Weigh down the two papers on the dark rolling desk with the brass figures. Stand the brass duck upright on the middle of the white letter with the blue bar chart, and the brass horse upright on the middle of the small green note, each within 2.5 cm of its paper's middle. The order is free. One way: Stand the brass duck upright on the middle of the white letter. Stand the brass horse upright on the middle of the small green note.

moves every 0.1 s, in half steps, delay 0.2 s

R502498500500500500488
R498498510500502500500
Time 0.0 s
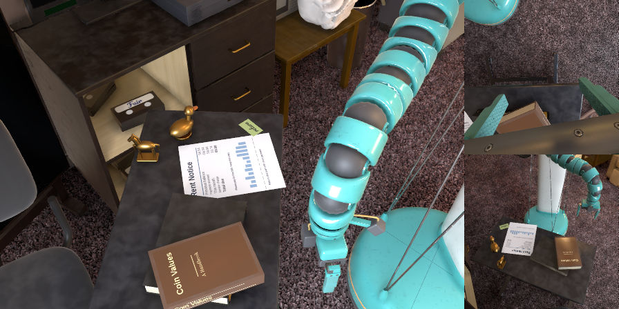C548 R532717370500600500510500401110e562643416

R490496524500508502500
R475494549497516503500
R457488572495526505500e493542560
R449488588495534505500
R443484595495542505500
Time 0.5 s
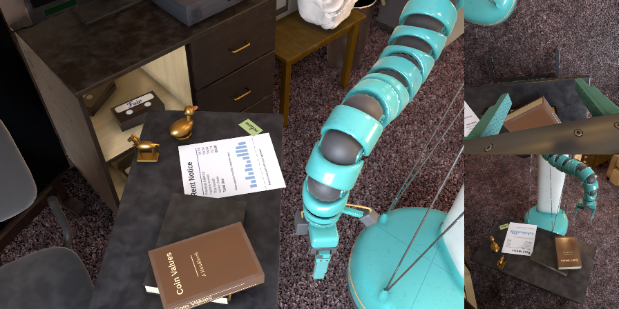C548 R527716379497600498499498400098e563651424

R443486595493546504500
R445488593493546504500
R444486591491548504500
R444486589491550504500
R446486590491550504500e485510550
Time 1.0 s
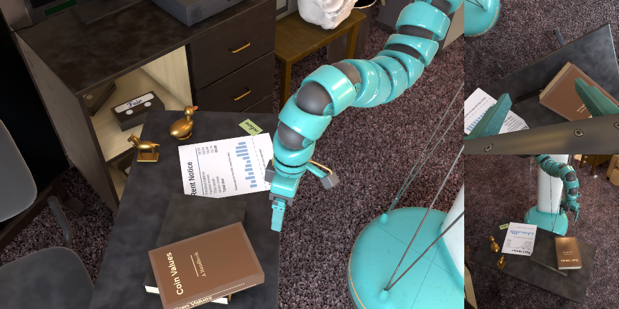C548 R511712407491599492455488412098e561661441

R447488586489550503500e488506547
R449488586487550503500e486506548
R447486586487552503500e485498542
R450486584485552500500e486488538
R452488585484552500500e484484539
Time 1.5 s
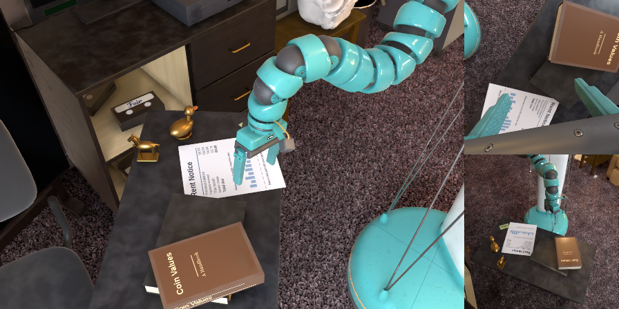C548 R498709428484598486423479440098e558663454

R450486584484550500500e481478543
R450486584484550500500e478472546
R450484584482550498500e475474551
R447480588482552499500
R447482588482550499500
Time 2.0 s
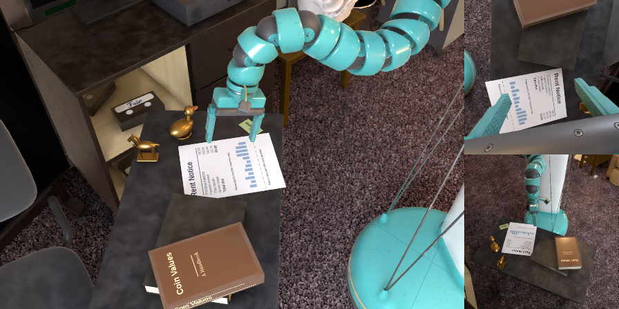C548 R485706451477595480404474486098e553657465

R450488584480548497500
R449484586479546495500
R449484586479546495500
R449484586478544497500
R449486588478542497500
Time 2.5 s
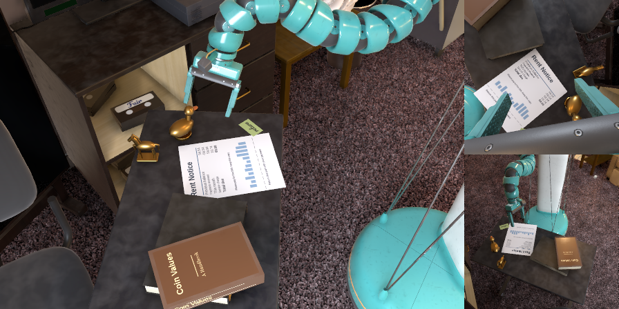C548 R470702475470592474408480534098e543655486

R446486590479540495500
R446482592481540495500
R451484589481534495500
R453482581482528498500
R463486565488522497500
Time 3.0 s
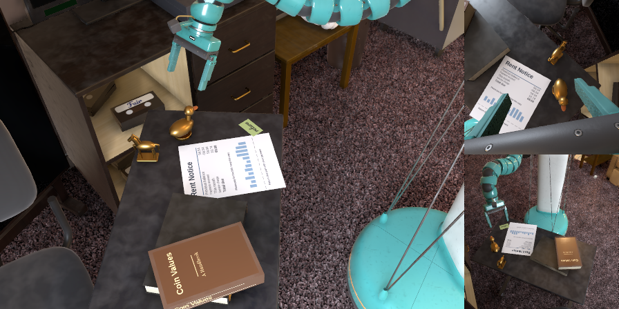C548 R456699500464588469427494568098e533651514

R477490544492514498500
R488492522496506501500
hold
R500498498
hold
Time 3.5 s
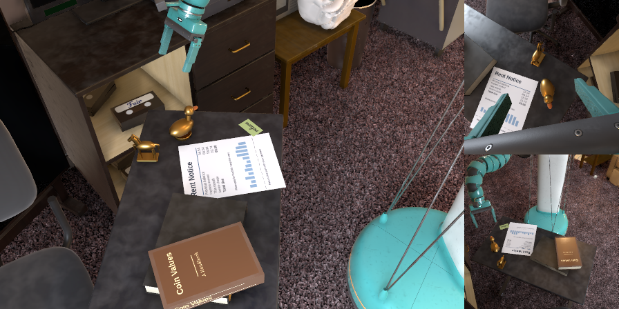C548 R450697511462587467435500576098e530647527

hold
R502496499
hold
R505494495
hold
hold
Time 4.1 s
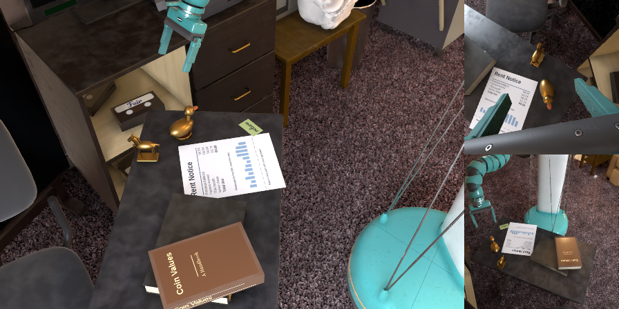C548 R450697511462587468435500576098e530647527

hold
R502500499
R502508499e498502508
R502520499e500514508
R502532499e499530506
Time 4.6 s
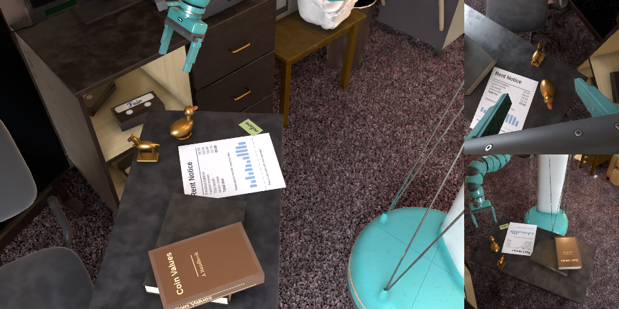C548 R450698510462587468435500576098e530647527

R500542498e497542503
R500548498e498546501
R502540499e499540504
R502534500e499536504
R502532499e499534504
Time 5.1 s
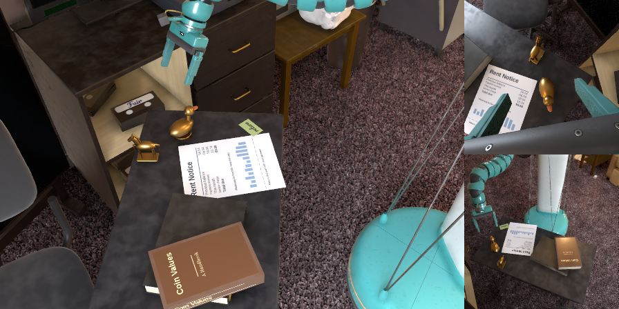C548 R450710510462587468435500576098e530658527

R502536499e499536504
R502534499e497536503
R500532498e497534503
R502534499e497536503
R502532499e499536504
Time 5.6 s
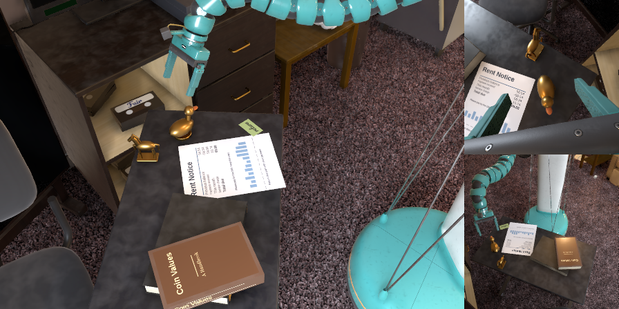C548 R450719510462587468435500576098e530668527

R502536499e497538503
R502536500e499538504
R502536499e497536503
R502532499e497532503
R502528499e499530504
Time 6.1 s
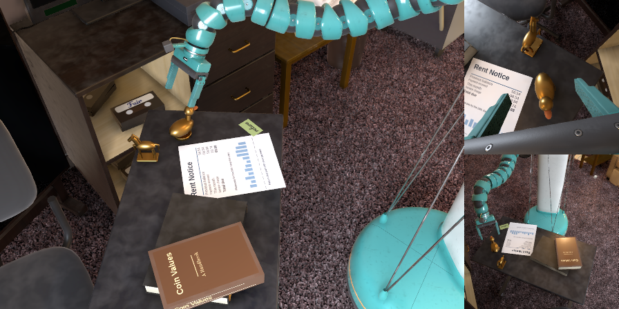C548 R450729510462587468435500576098e530678527

R502520499e497528503
Re497514505
hold
hold
hold
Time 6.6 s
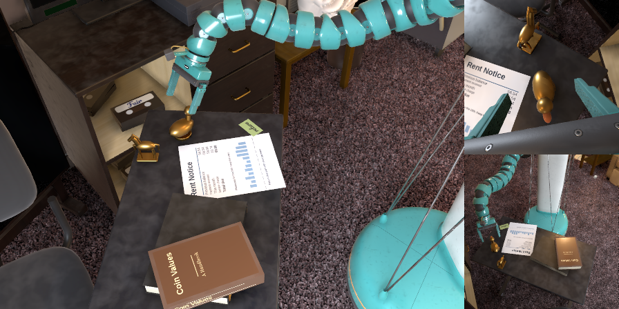C548 R450734511462587468435500576098e530683527

hold
R500506492
R497516487
R495536486
R496556491
R500566494
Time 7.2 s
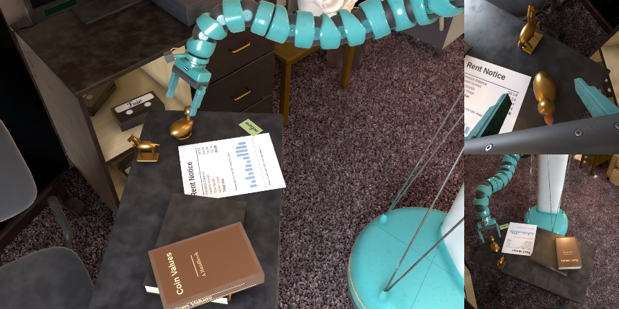C548 R449737509462587468435500576098e529684527

R499562496
R501552494
R501540496
R502524499
R501510496
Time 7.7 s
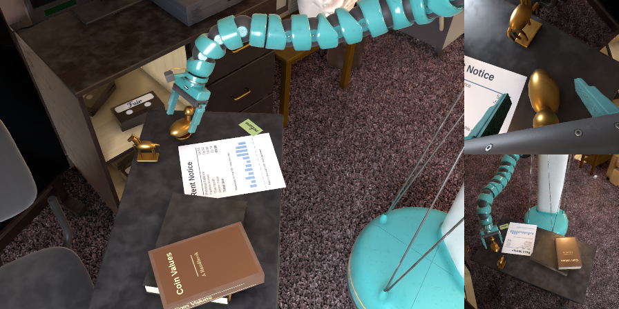C548 R448753508462587468435500576098e528689528

hold
hold
R502498499
hold
hold
hold
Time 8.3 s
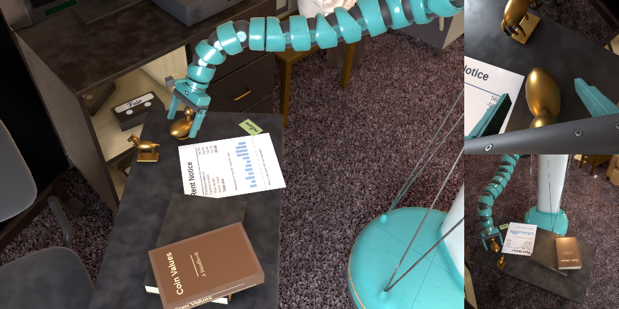C548 R448755507462587468435500576098e528690528

R502500499500500500460
R502502499500500500460
R502502499500500500460
hold
hold
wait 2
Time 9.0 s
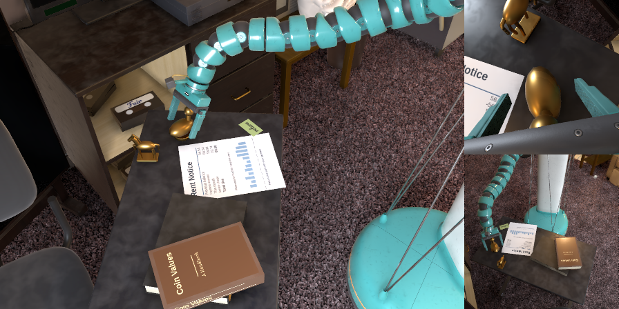C548 R448756507462587467435500576097e528690528

R502498499500500500460
R502498499500500500460
R502498499502500500460
R502498499502500500460
R502498499500500500490
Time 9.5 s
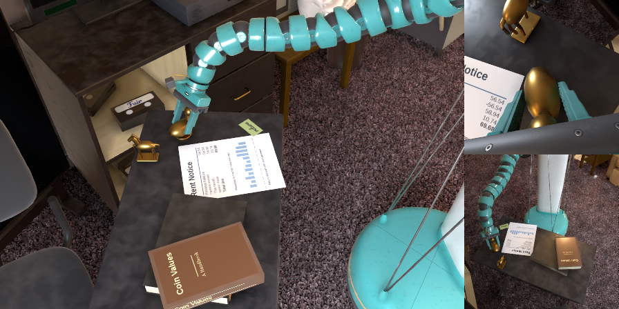C548 R448756507462587468435500576051e528690528

R502498499500500500490
R502498499500500500490
hold
R502490499
R502478499e499486504
R506458493
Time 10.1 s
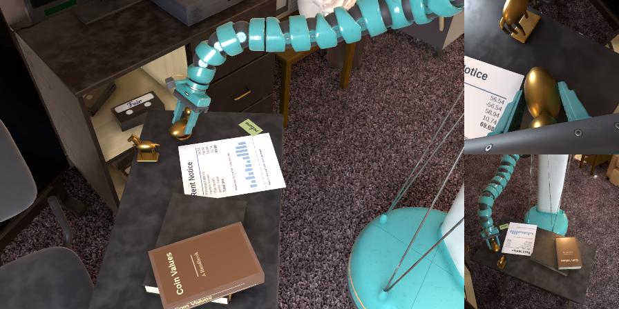C548 R448756507462587468435500576051e528690528

R517436484500504500500
R530434472500508500500
R542446457500510500500e540514422
R550462449500510500500e546512408
R557472444500512500500
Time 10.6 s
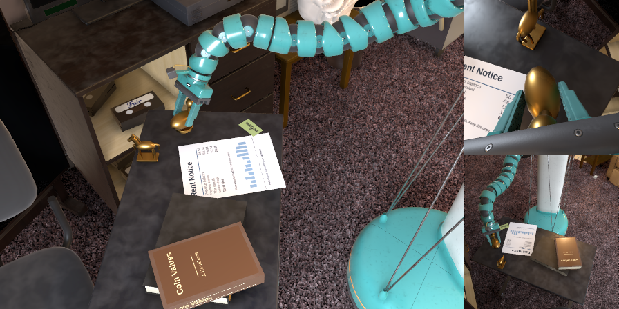C548 R452743503461587469438500579051e535691516

R567482439500512498500
R572490434502512499500
R580502429502514499500
R580514429500514498500
R574524436500514498500e569528416
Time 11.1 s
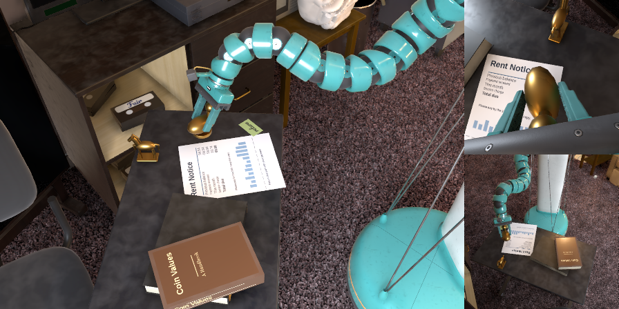C548 R471738486457586474449500586051e550694485

R561530447502512499500e560544441
R538528462502508500500
R522522479
R510512492
hold
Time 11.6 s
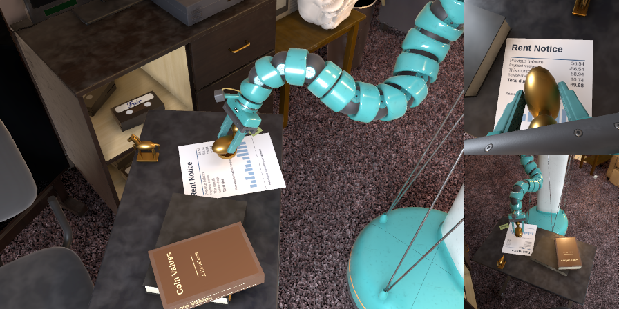C548 R484744475455587478457500590051e564701471

R500496498
hold
R502496499
hold
R502498500
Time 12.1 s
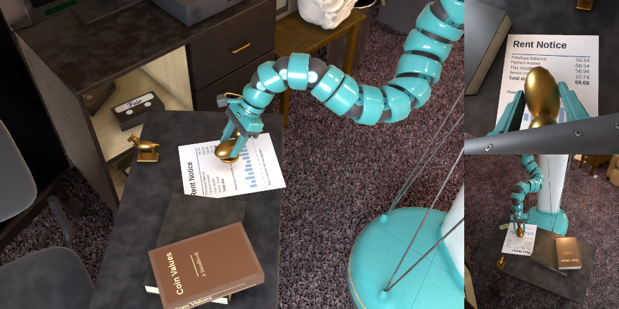C548 R484745474455587478456500590051e564702471

hold
hold
R502498499
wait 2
R500502498
R500510500
R502520500
R502528499
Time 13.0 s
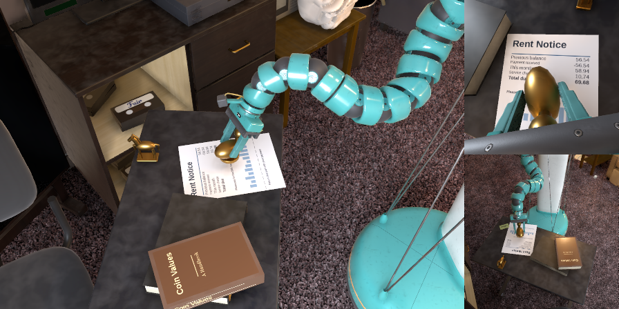C548 R484746474455587478456500590051e564702471

R502530499
R504526499
R504520499
R502516500
R502510500
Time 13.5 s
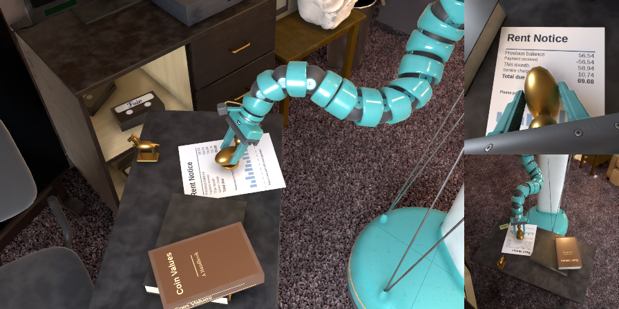C548 R484754474455587478456500590051e566706472

R502506499500502500540
R502502499500500500540
R502502499500500500540
R502502499500500500540
R502502499500500500539
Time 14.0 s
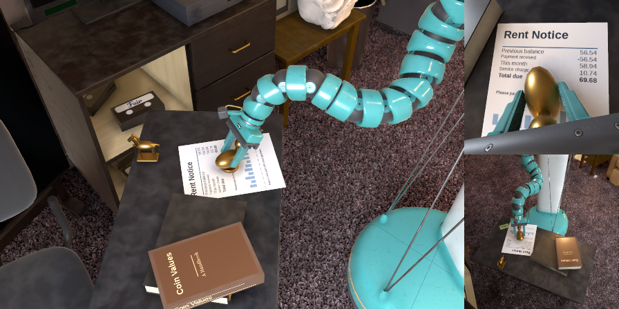C548 R484756475455587478457500590059e566707473

hold
R502498499
hold
hold
hold
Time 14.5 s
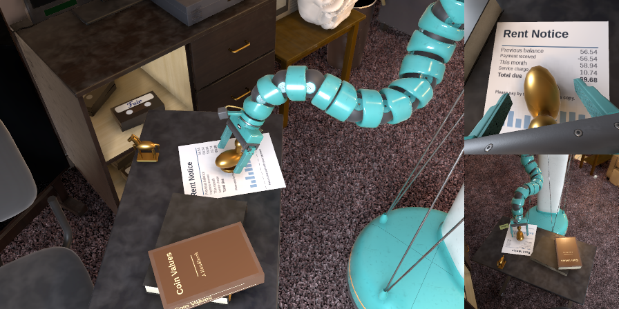C548 R484756475455587478457500590098e566708473

R502482499
R504462499
R506434501
R507412504502500500482
R506400501500500502500
R495400503499502506500
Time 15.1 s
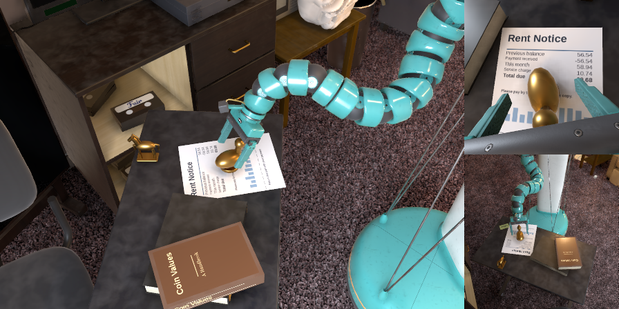C548 R485746475455587478457500590098e565701470

R471420509495504513500
R442440516493506521500
R420466521492508525500
R406482522489508526500e468516546
R402496521489506526500e463532557
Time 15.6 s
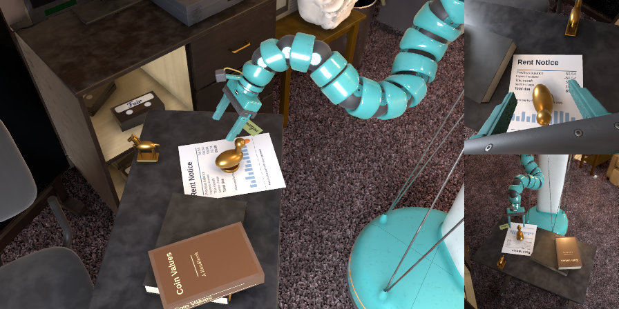C548 R477726478445580477460499592080e559694473

R401506523489506526500
R402514519490506524500
R405520515490506524500
R412522513490506522500
R423522511491506520500
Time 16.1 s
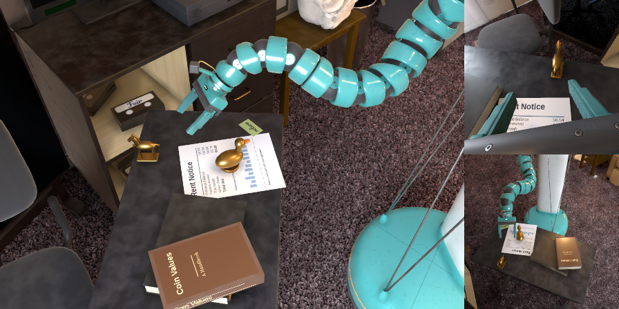C548 R450727484428565475466499594080e548700489

R447516507494504515500
R470512503496502509500
R487504503
hold
hold
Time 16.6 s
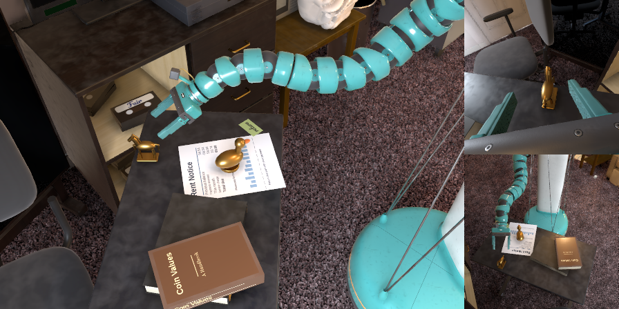C548 R434732487420554474469500595080e542702500

hold
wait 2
R501498496
hold
R501498496
hold
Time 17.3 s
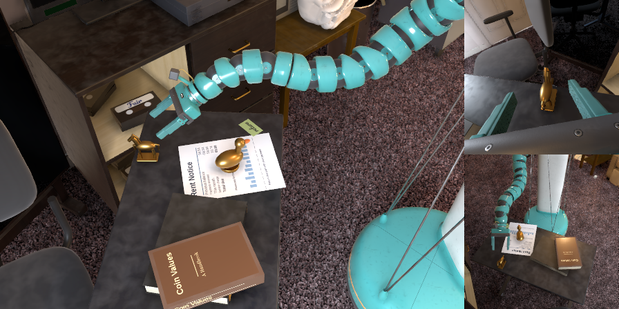C548 R434733487419553474469500595080e542702500

hold
hold
R497506497
R489516495
R477534492
R470550488
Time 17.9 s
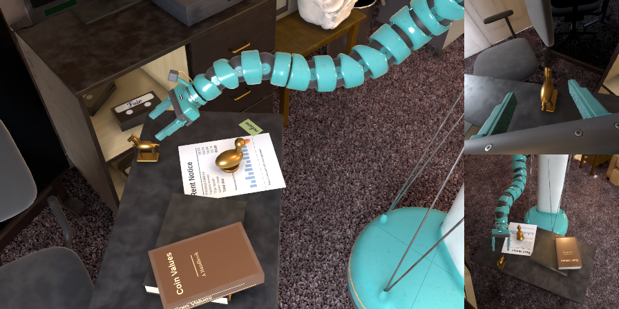C548 R432736486419553474470500595080e541703502

R468554488e457496532
R470552488e453494521
R474540489e458486512
R481528493e460472511
R491520496e472478505
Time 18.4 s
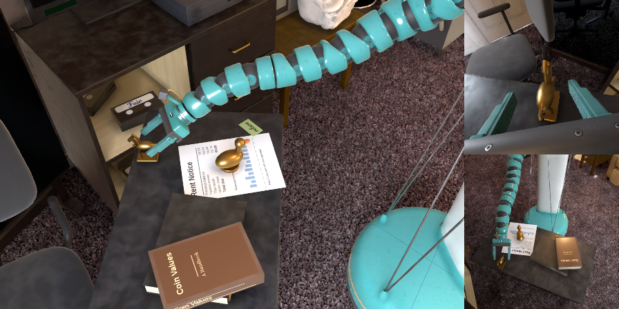C548 R424748483419553474469500595080e530701508

R496508499e484490500
Re490496499
hold
hold
R502498499
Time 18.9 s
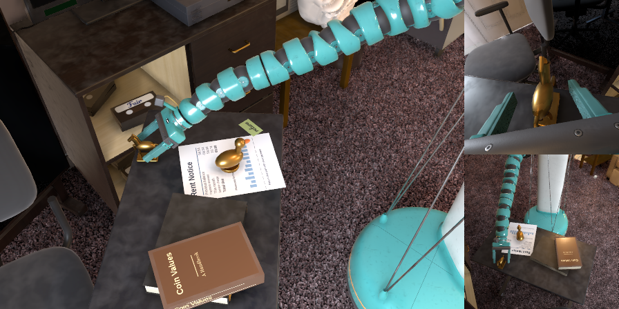C548 R422752483419553474469500595080e526697509

hold
hold
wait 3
R506496501
hold
hold
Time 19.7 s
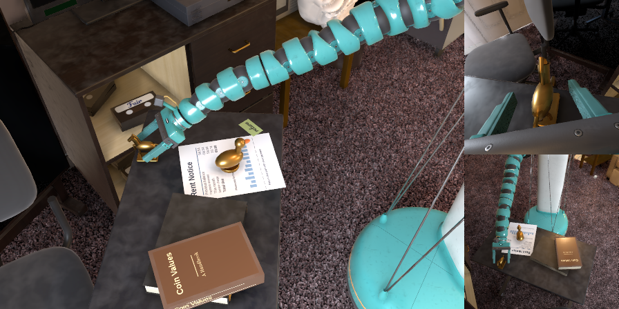C548 R422752483419553474469500595080e526697509

hold
hold
R503498497500500500460
R500500498500500500460
R500498498501500502460
hold
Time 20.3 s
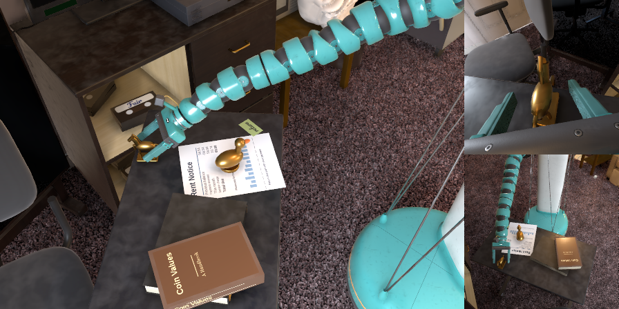C548 R422752483420553474469501595080e526698509

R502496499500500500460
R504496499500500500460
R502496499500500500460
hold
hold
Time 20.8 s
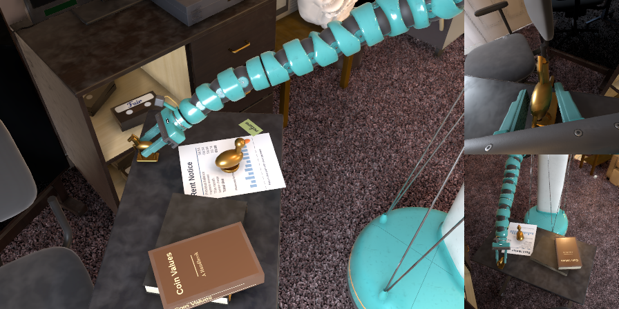C548 R422752483419553474469500595040e526698509

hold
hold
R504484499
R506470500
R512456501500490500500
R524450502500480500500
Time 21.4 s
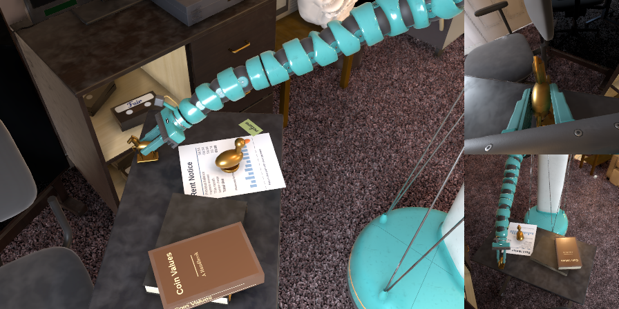C548 R422750484419553474470500595026e526695510

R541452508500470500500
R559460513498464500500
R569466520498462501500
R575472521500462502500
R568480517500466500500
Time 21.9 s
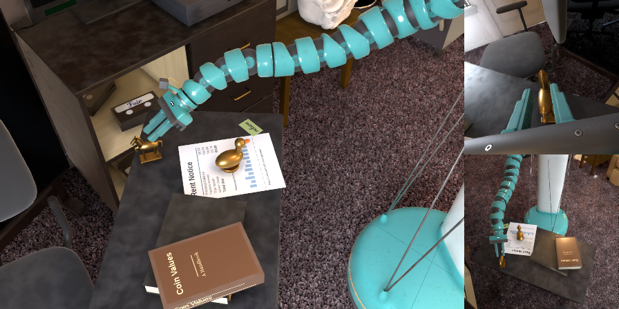C548 R432739486427554457449500586010e536701516

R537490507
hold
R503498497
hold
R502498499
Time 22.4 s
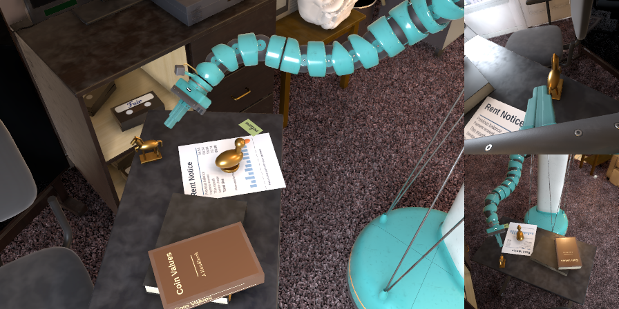C548 R442736490436553445435500576000e539704519

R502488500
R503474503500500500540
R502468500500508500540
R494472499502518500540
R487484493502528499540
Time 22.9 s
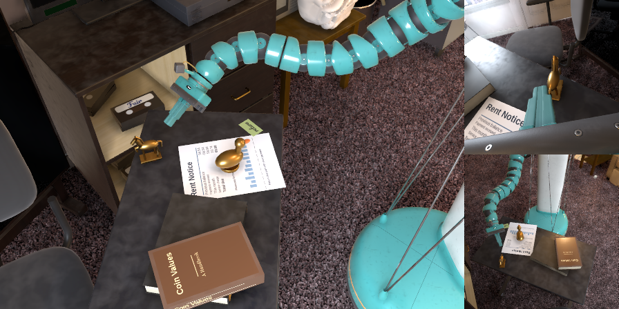C548 R442733491436553445435500576001e539703518

R480492489500534500540
R479502484500536500500
R479508486500534500500
R483508487500528502500
R487506493500520502500
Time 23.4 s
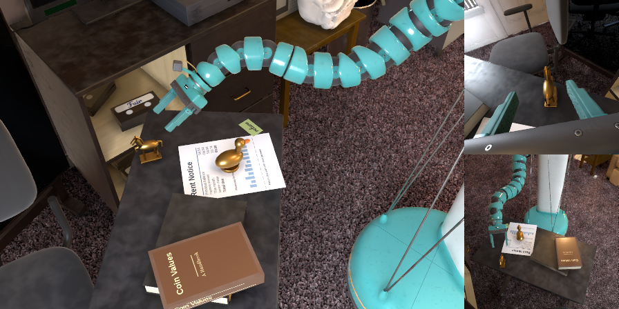C548 R438730488424554465458500591074e542704503

R495504495500510502500
R499500498501504502500
hold
hold
hold
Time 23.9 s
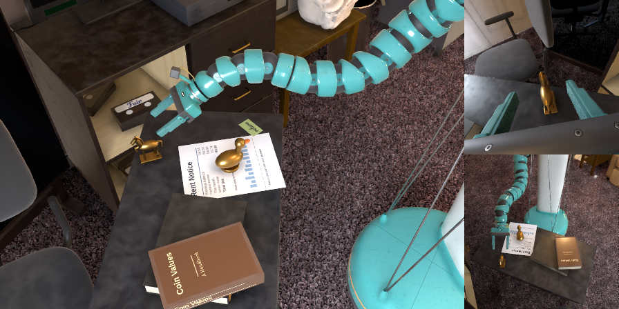C548 R435732487419553474469500595074e542705499

R502498499
hold
hold
R500498498
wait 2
R500500498
R497508495
R491520494
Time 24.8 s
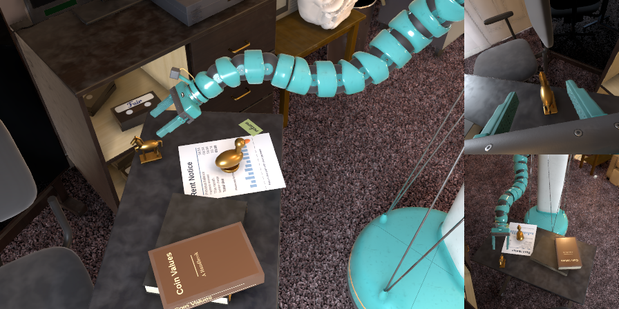C548 R435732487419553474470500595074e542705499

R478540488
R467554485500498500500
R465560485e457498530
R468558490e455494524
R470544488e452478519
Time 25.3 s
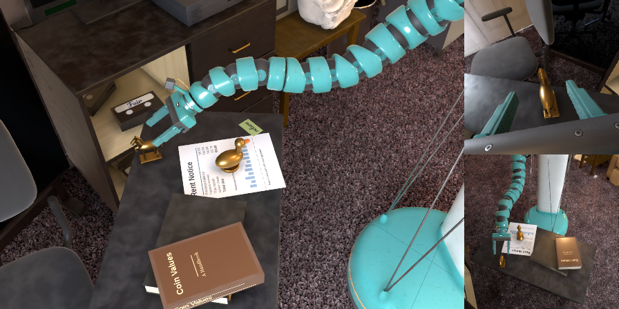C548 R429742484420553474469500595074e535705505

R479536493e454464517
R488520497e467470510
R494506500500502500500
hold
hold
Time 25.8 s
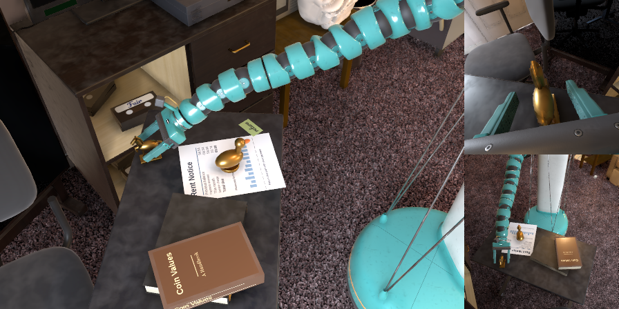C548 R422753483420553473469500595074e526699508

R502496500
hold
hold
hold
hold
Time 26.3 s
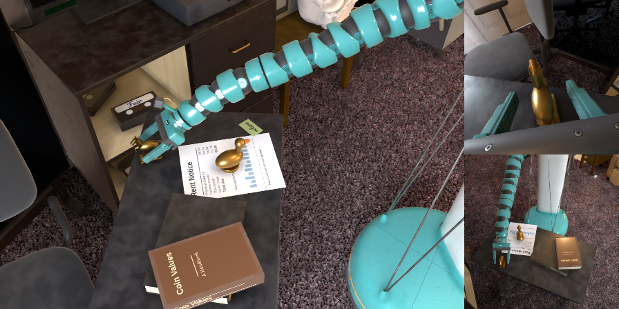C548 R422753483420553474469500595074e525699508

hold
R504496499
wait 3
R503498497500500500460
R500498498500500500460
R500498498500500500460
hold
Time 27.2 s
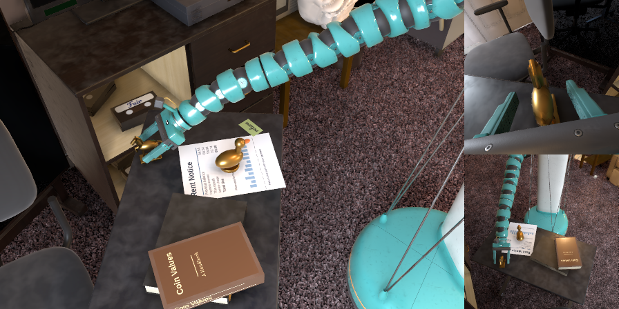C548 R422753483420553474469500595074e525699508

hold
R504496499500500502460
R504496499500500502462
hold
hold
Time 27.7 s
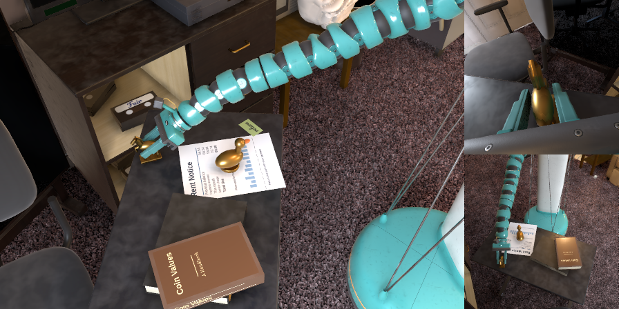C548 R422754483419553474469500595034e526700508

hold
R502482499e484464515
R504468499500498500500e477436527
R514458503502490499500e496454534
R524452502500480498500e519490540
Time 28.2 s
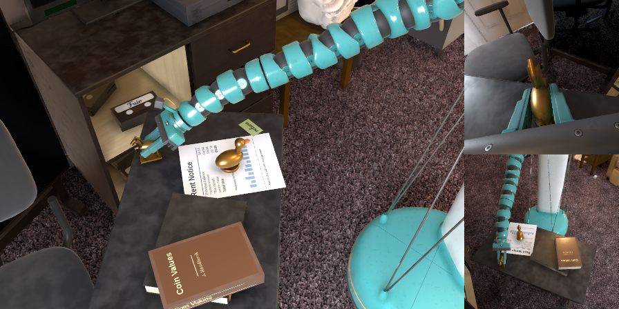C548 R421751483419552474469500595026e523693511

R542452506500470500500
R556454514498464500500
R569464522498462500500
R574472525498462501500
R579480524500462502500
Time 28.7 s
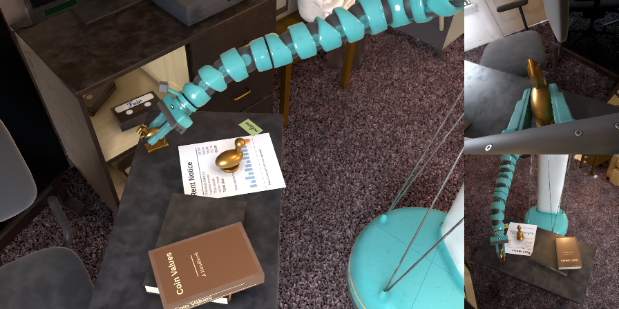C548 R431740485428554457449500586026e534695521

R584486525500462500500
R587490524500462500500
R586492526498462500500
R588494528500462498500
R590498529500462498500
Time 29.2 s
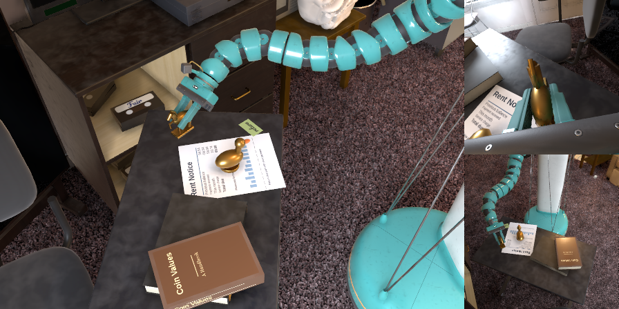C548 R455736493447553433421499562026e543703525

R590502527500462498500
R589504531500462498500
R589504533500462500500
R585506530498464500500
R572508524499470498500
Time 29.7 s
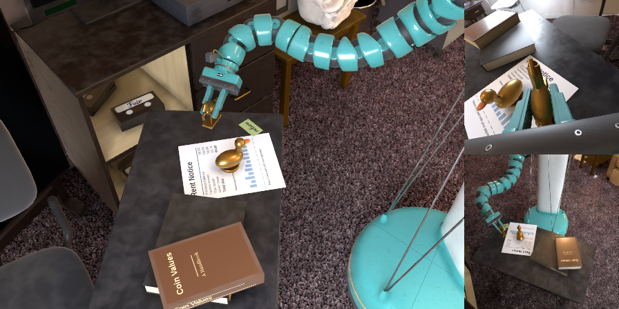C548 R475736500469553421407499536026e548705536

R557512521500476498500
R549510517500478498500
R550512515500478498500e508460543
R559514519502474500500e511460556
R559520521502472500500e505470563
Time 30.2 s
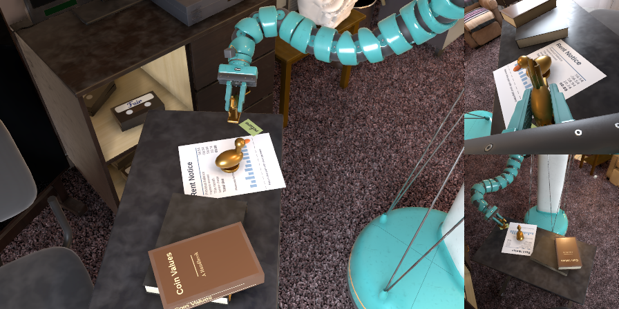C548 R492738507491553416401500511026e551702545

R546520516500478498500e500476558
R526514511500488498500e498484539
R511506505e498494518
R506500500
hold
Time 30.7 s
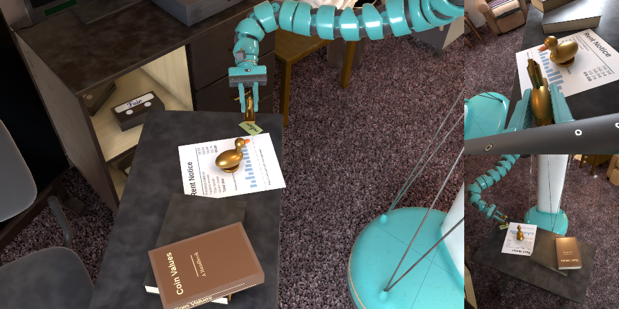C548 R501743510504553415400500495026e551696556

hold
hold
hold
R501498496
R501500496
hold
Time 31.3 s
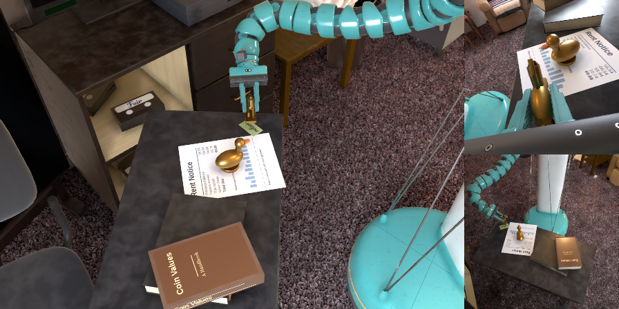C548 R501743510504553415400500495026e552697555

hold
R502504499e495498511
R502514499e496496517
R503522497e493494521
R503530497e491494520
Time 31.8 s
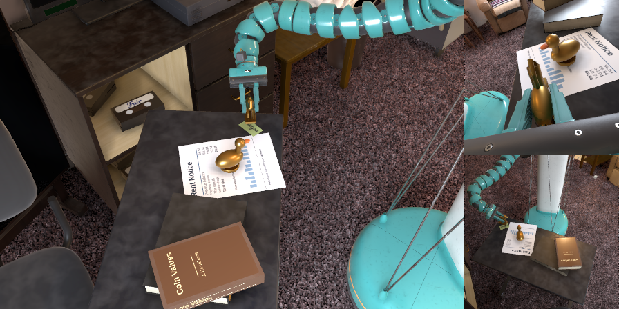C548 R501744510504553415400500495026e551696557

R502528500e492496516
R502526500e491504510
R502518500e492502508
R502514499e492496508
R502508499e489492510
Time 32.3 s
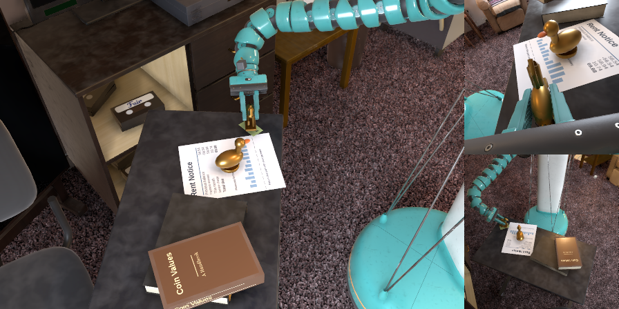C548 R501752509504553415400500495026e549695561

R502504499500500500540e489490510
R502502500502500500540e495496505
R502502500502500500540e498502501
R502498499500500500536
hold
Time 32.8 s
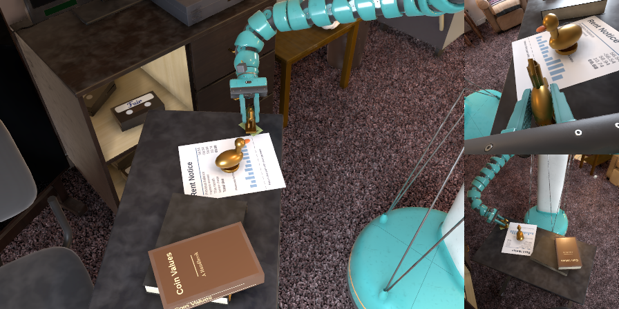C548 R501754510504553415400500495060e548694562

R502498499
hold
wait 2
R501488504
R501474513500500500536
R502454525
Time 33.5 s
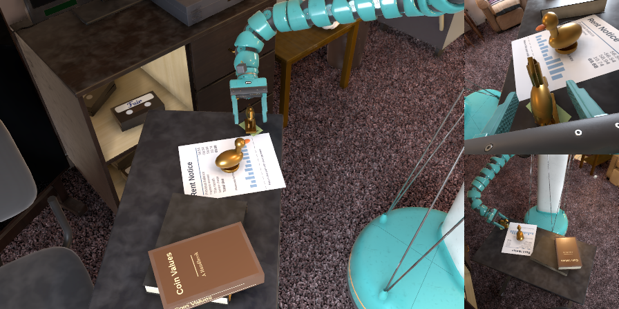C548 R501753510504553415400500495074e548693562

R501438537
R499428545
R497424545
R498428541500498502500e495446536
R499440535e489428534
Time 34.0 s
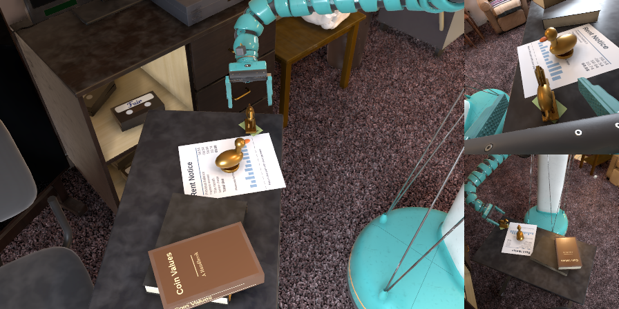C548 R501737520504553415400501495110e549682570

R500458525e487442528
R501472513e490466516
R501484504
hold
hold
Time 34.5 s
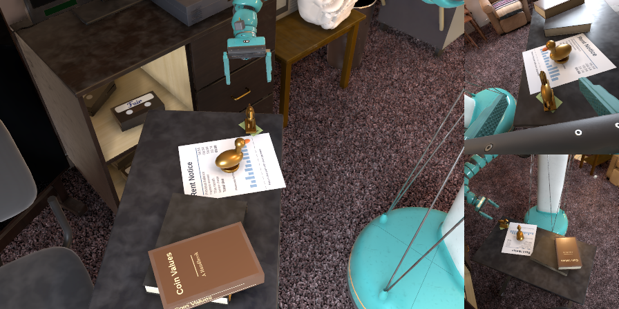C548 R500727526505553415400500495110e547669576

hold
hold
hold
hold
hold
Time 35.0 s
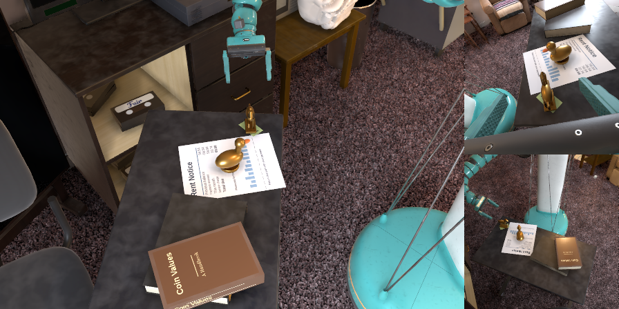C548 R500727526505553415400500494110e547670576

hold
hold
hold
hold
hold
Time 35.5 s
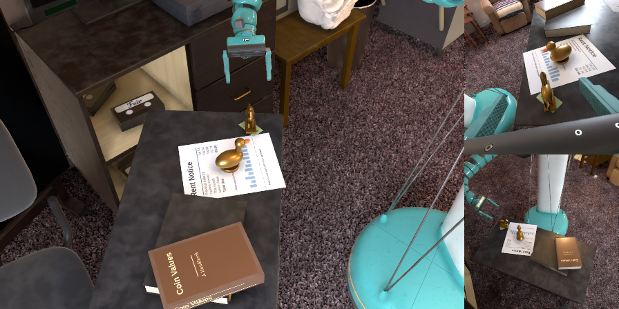C548 R500727526505553415400500494110e547670576

done
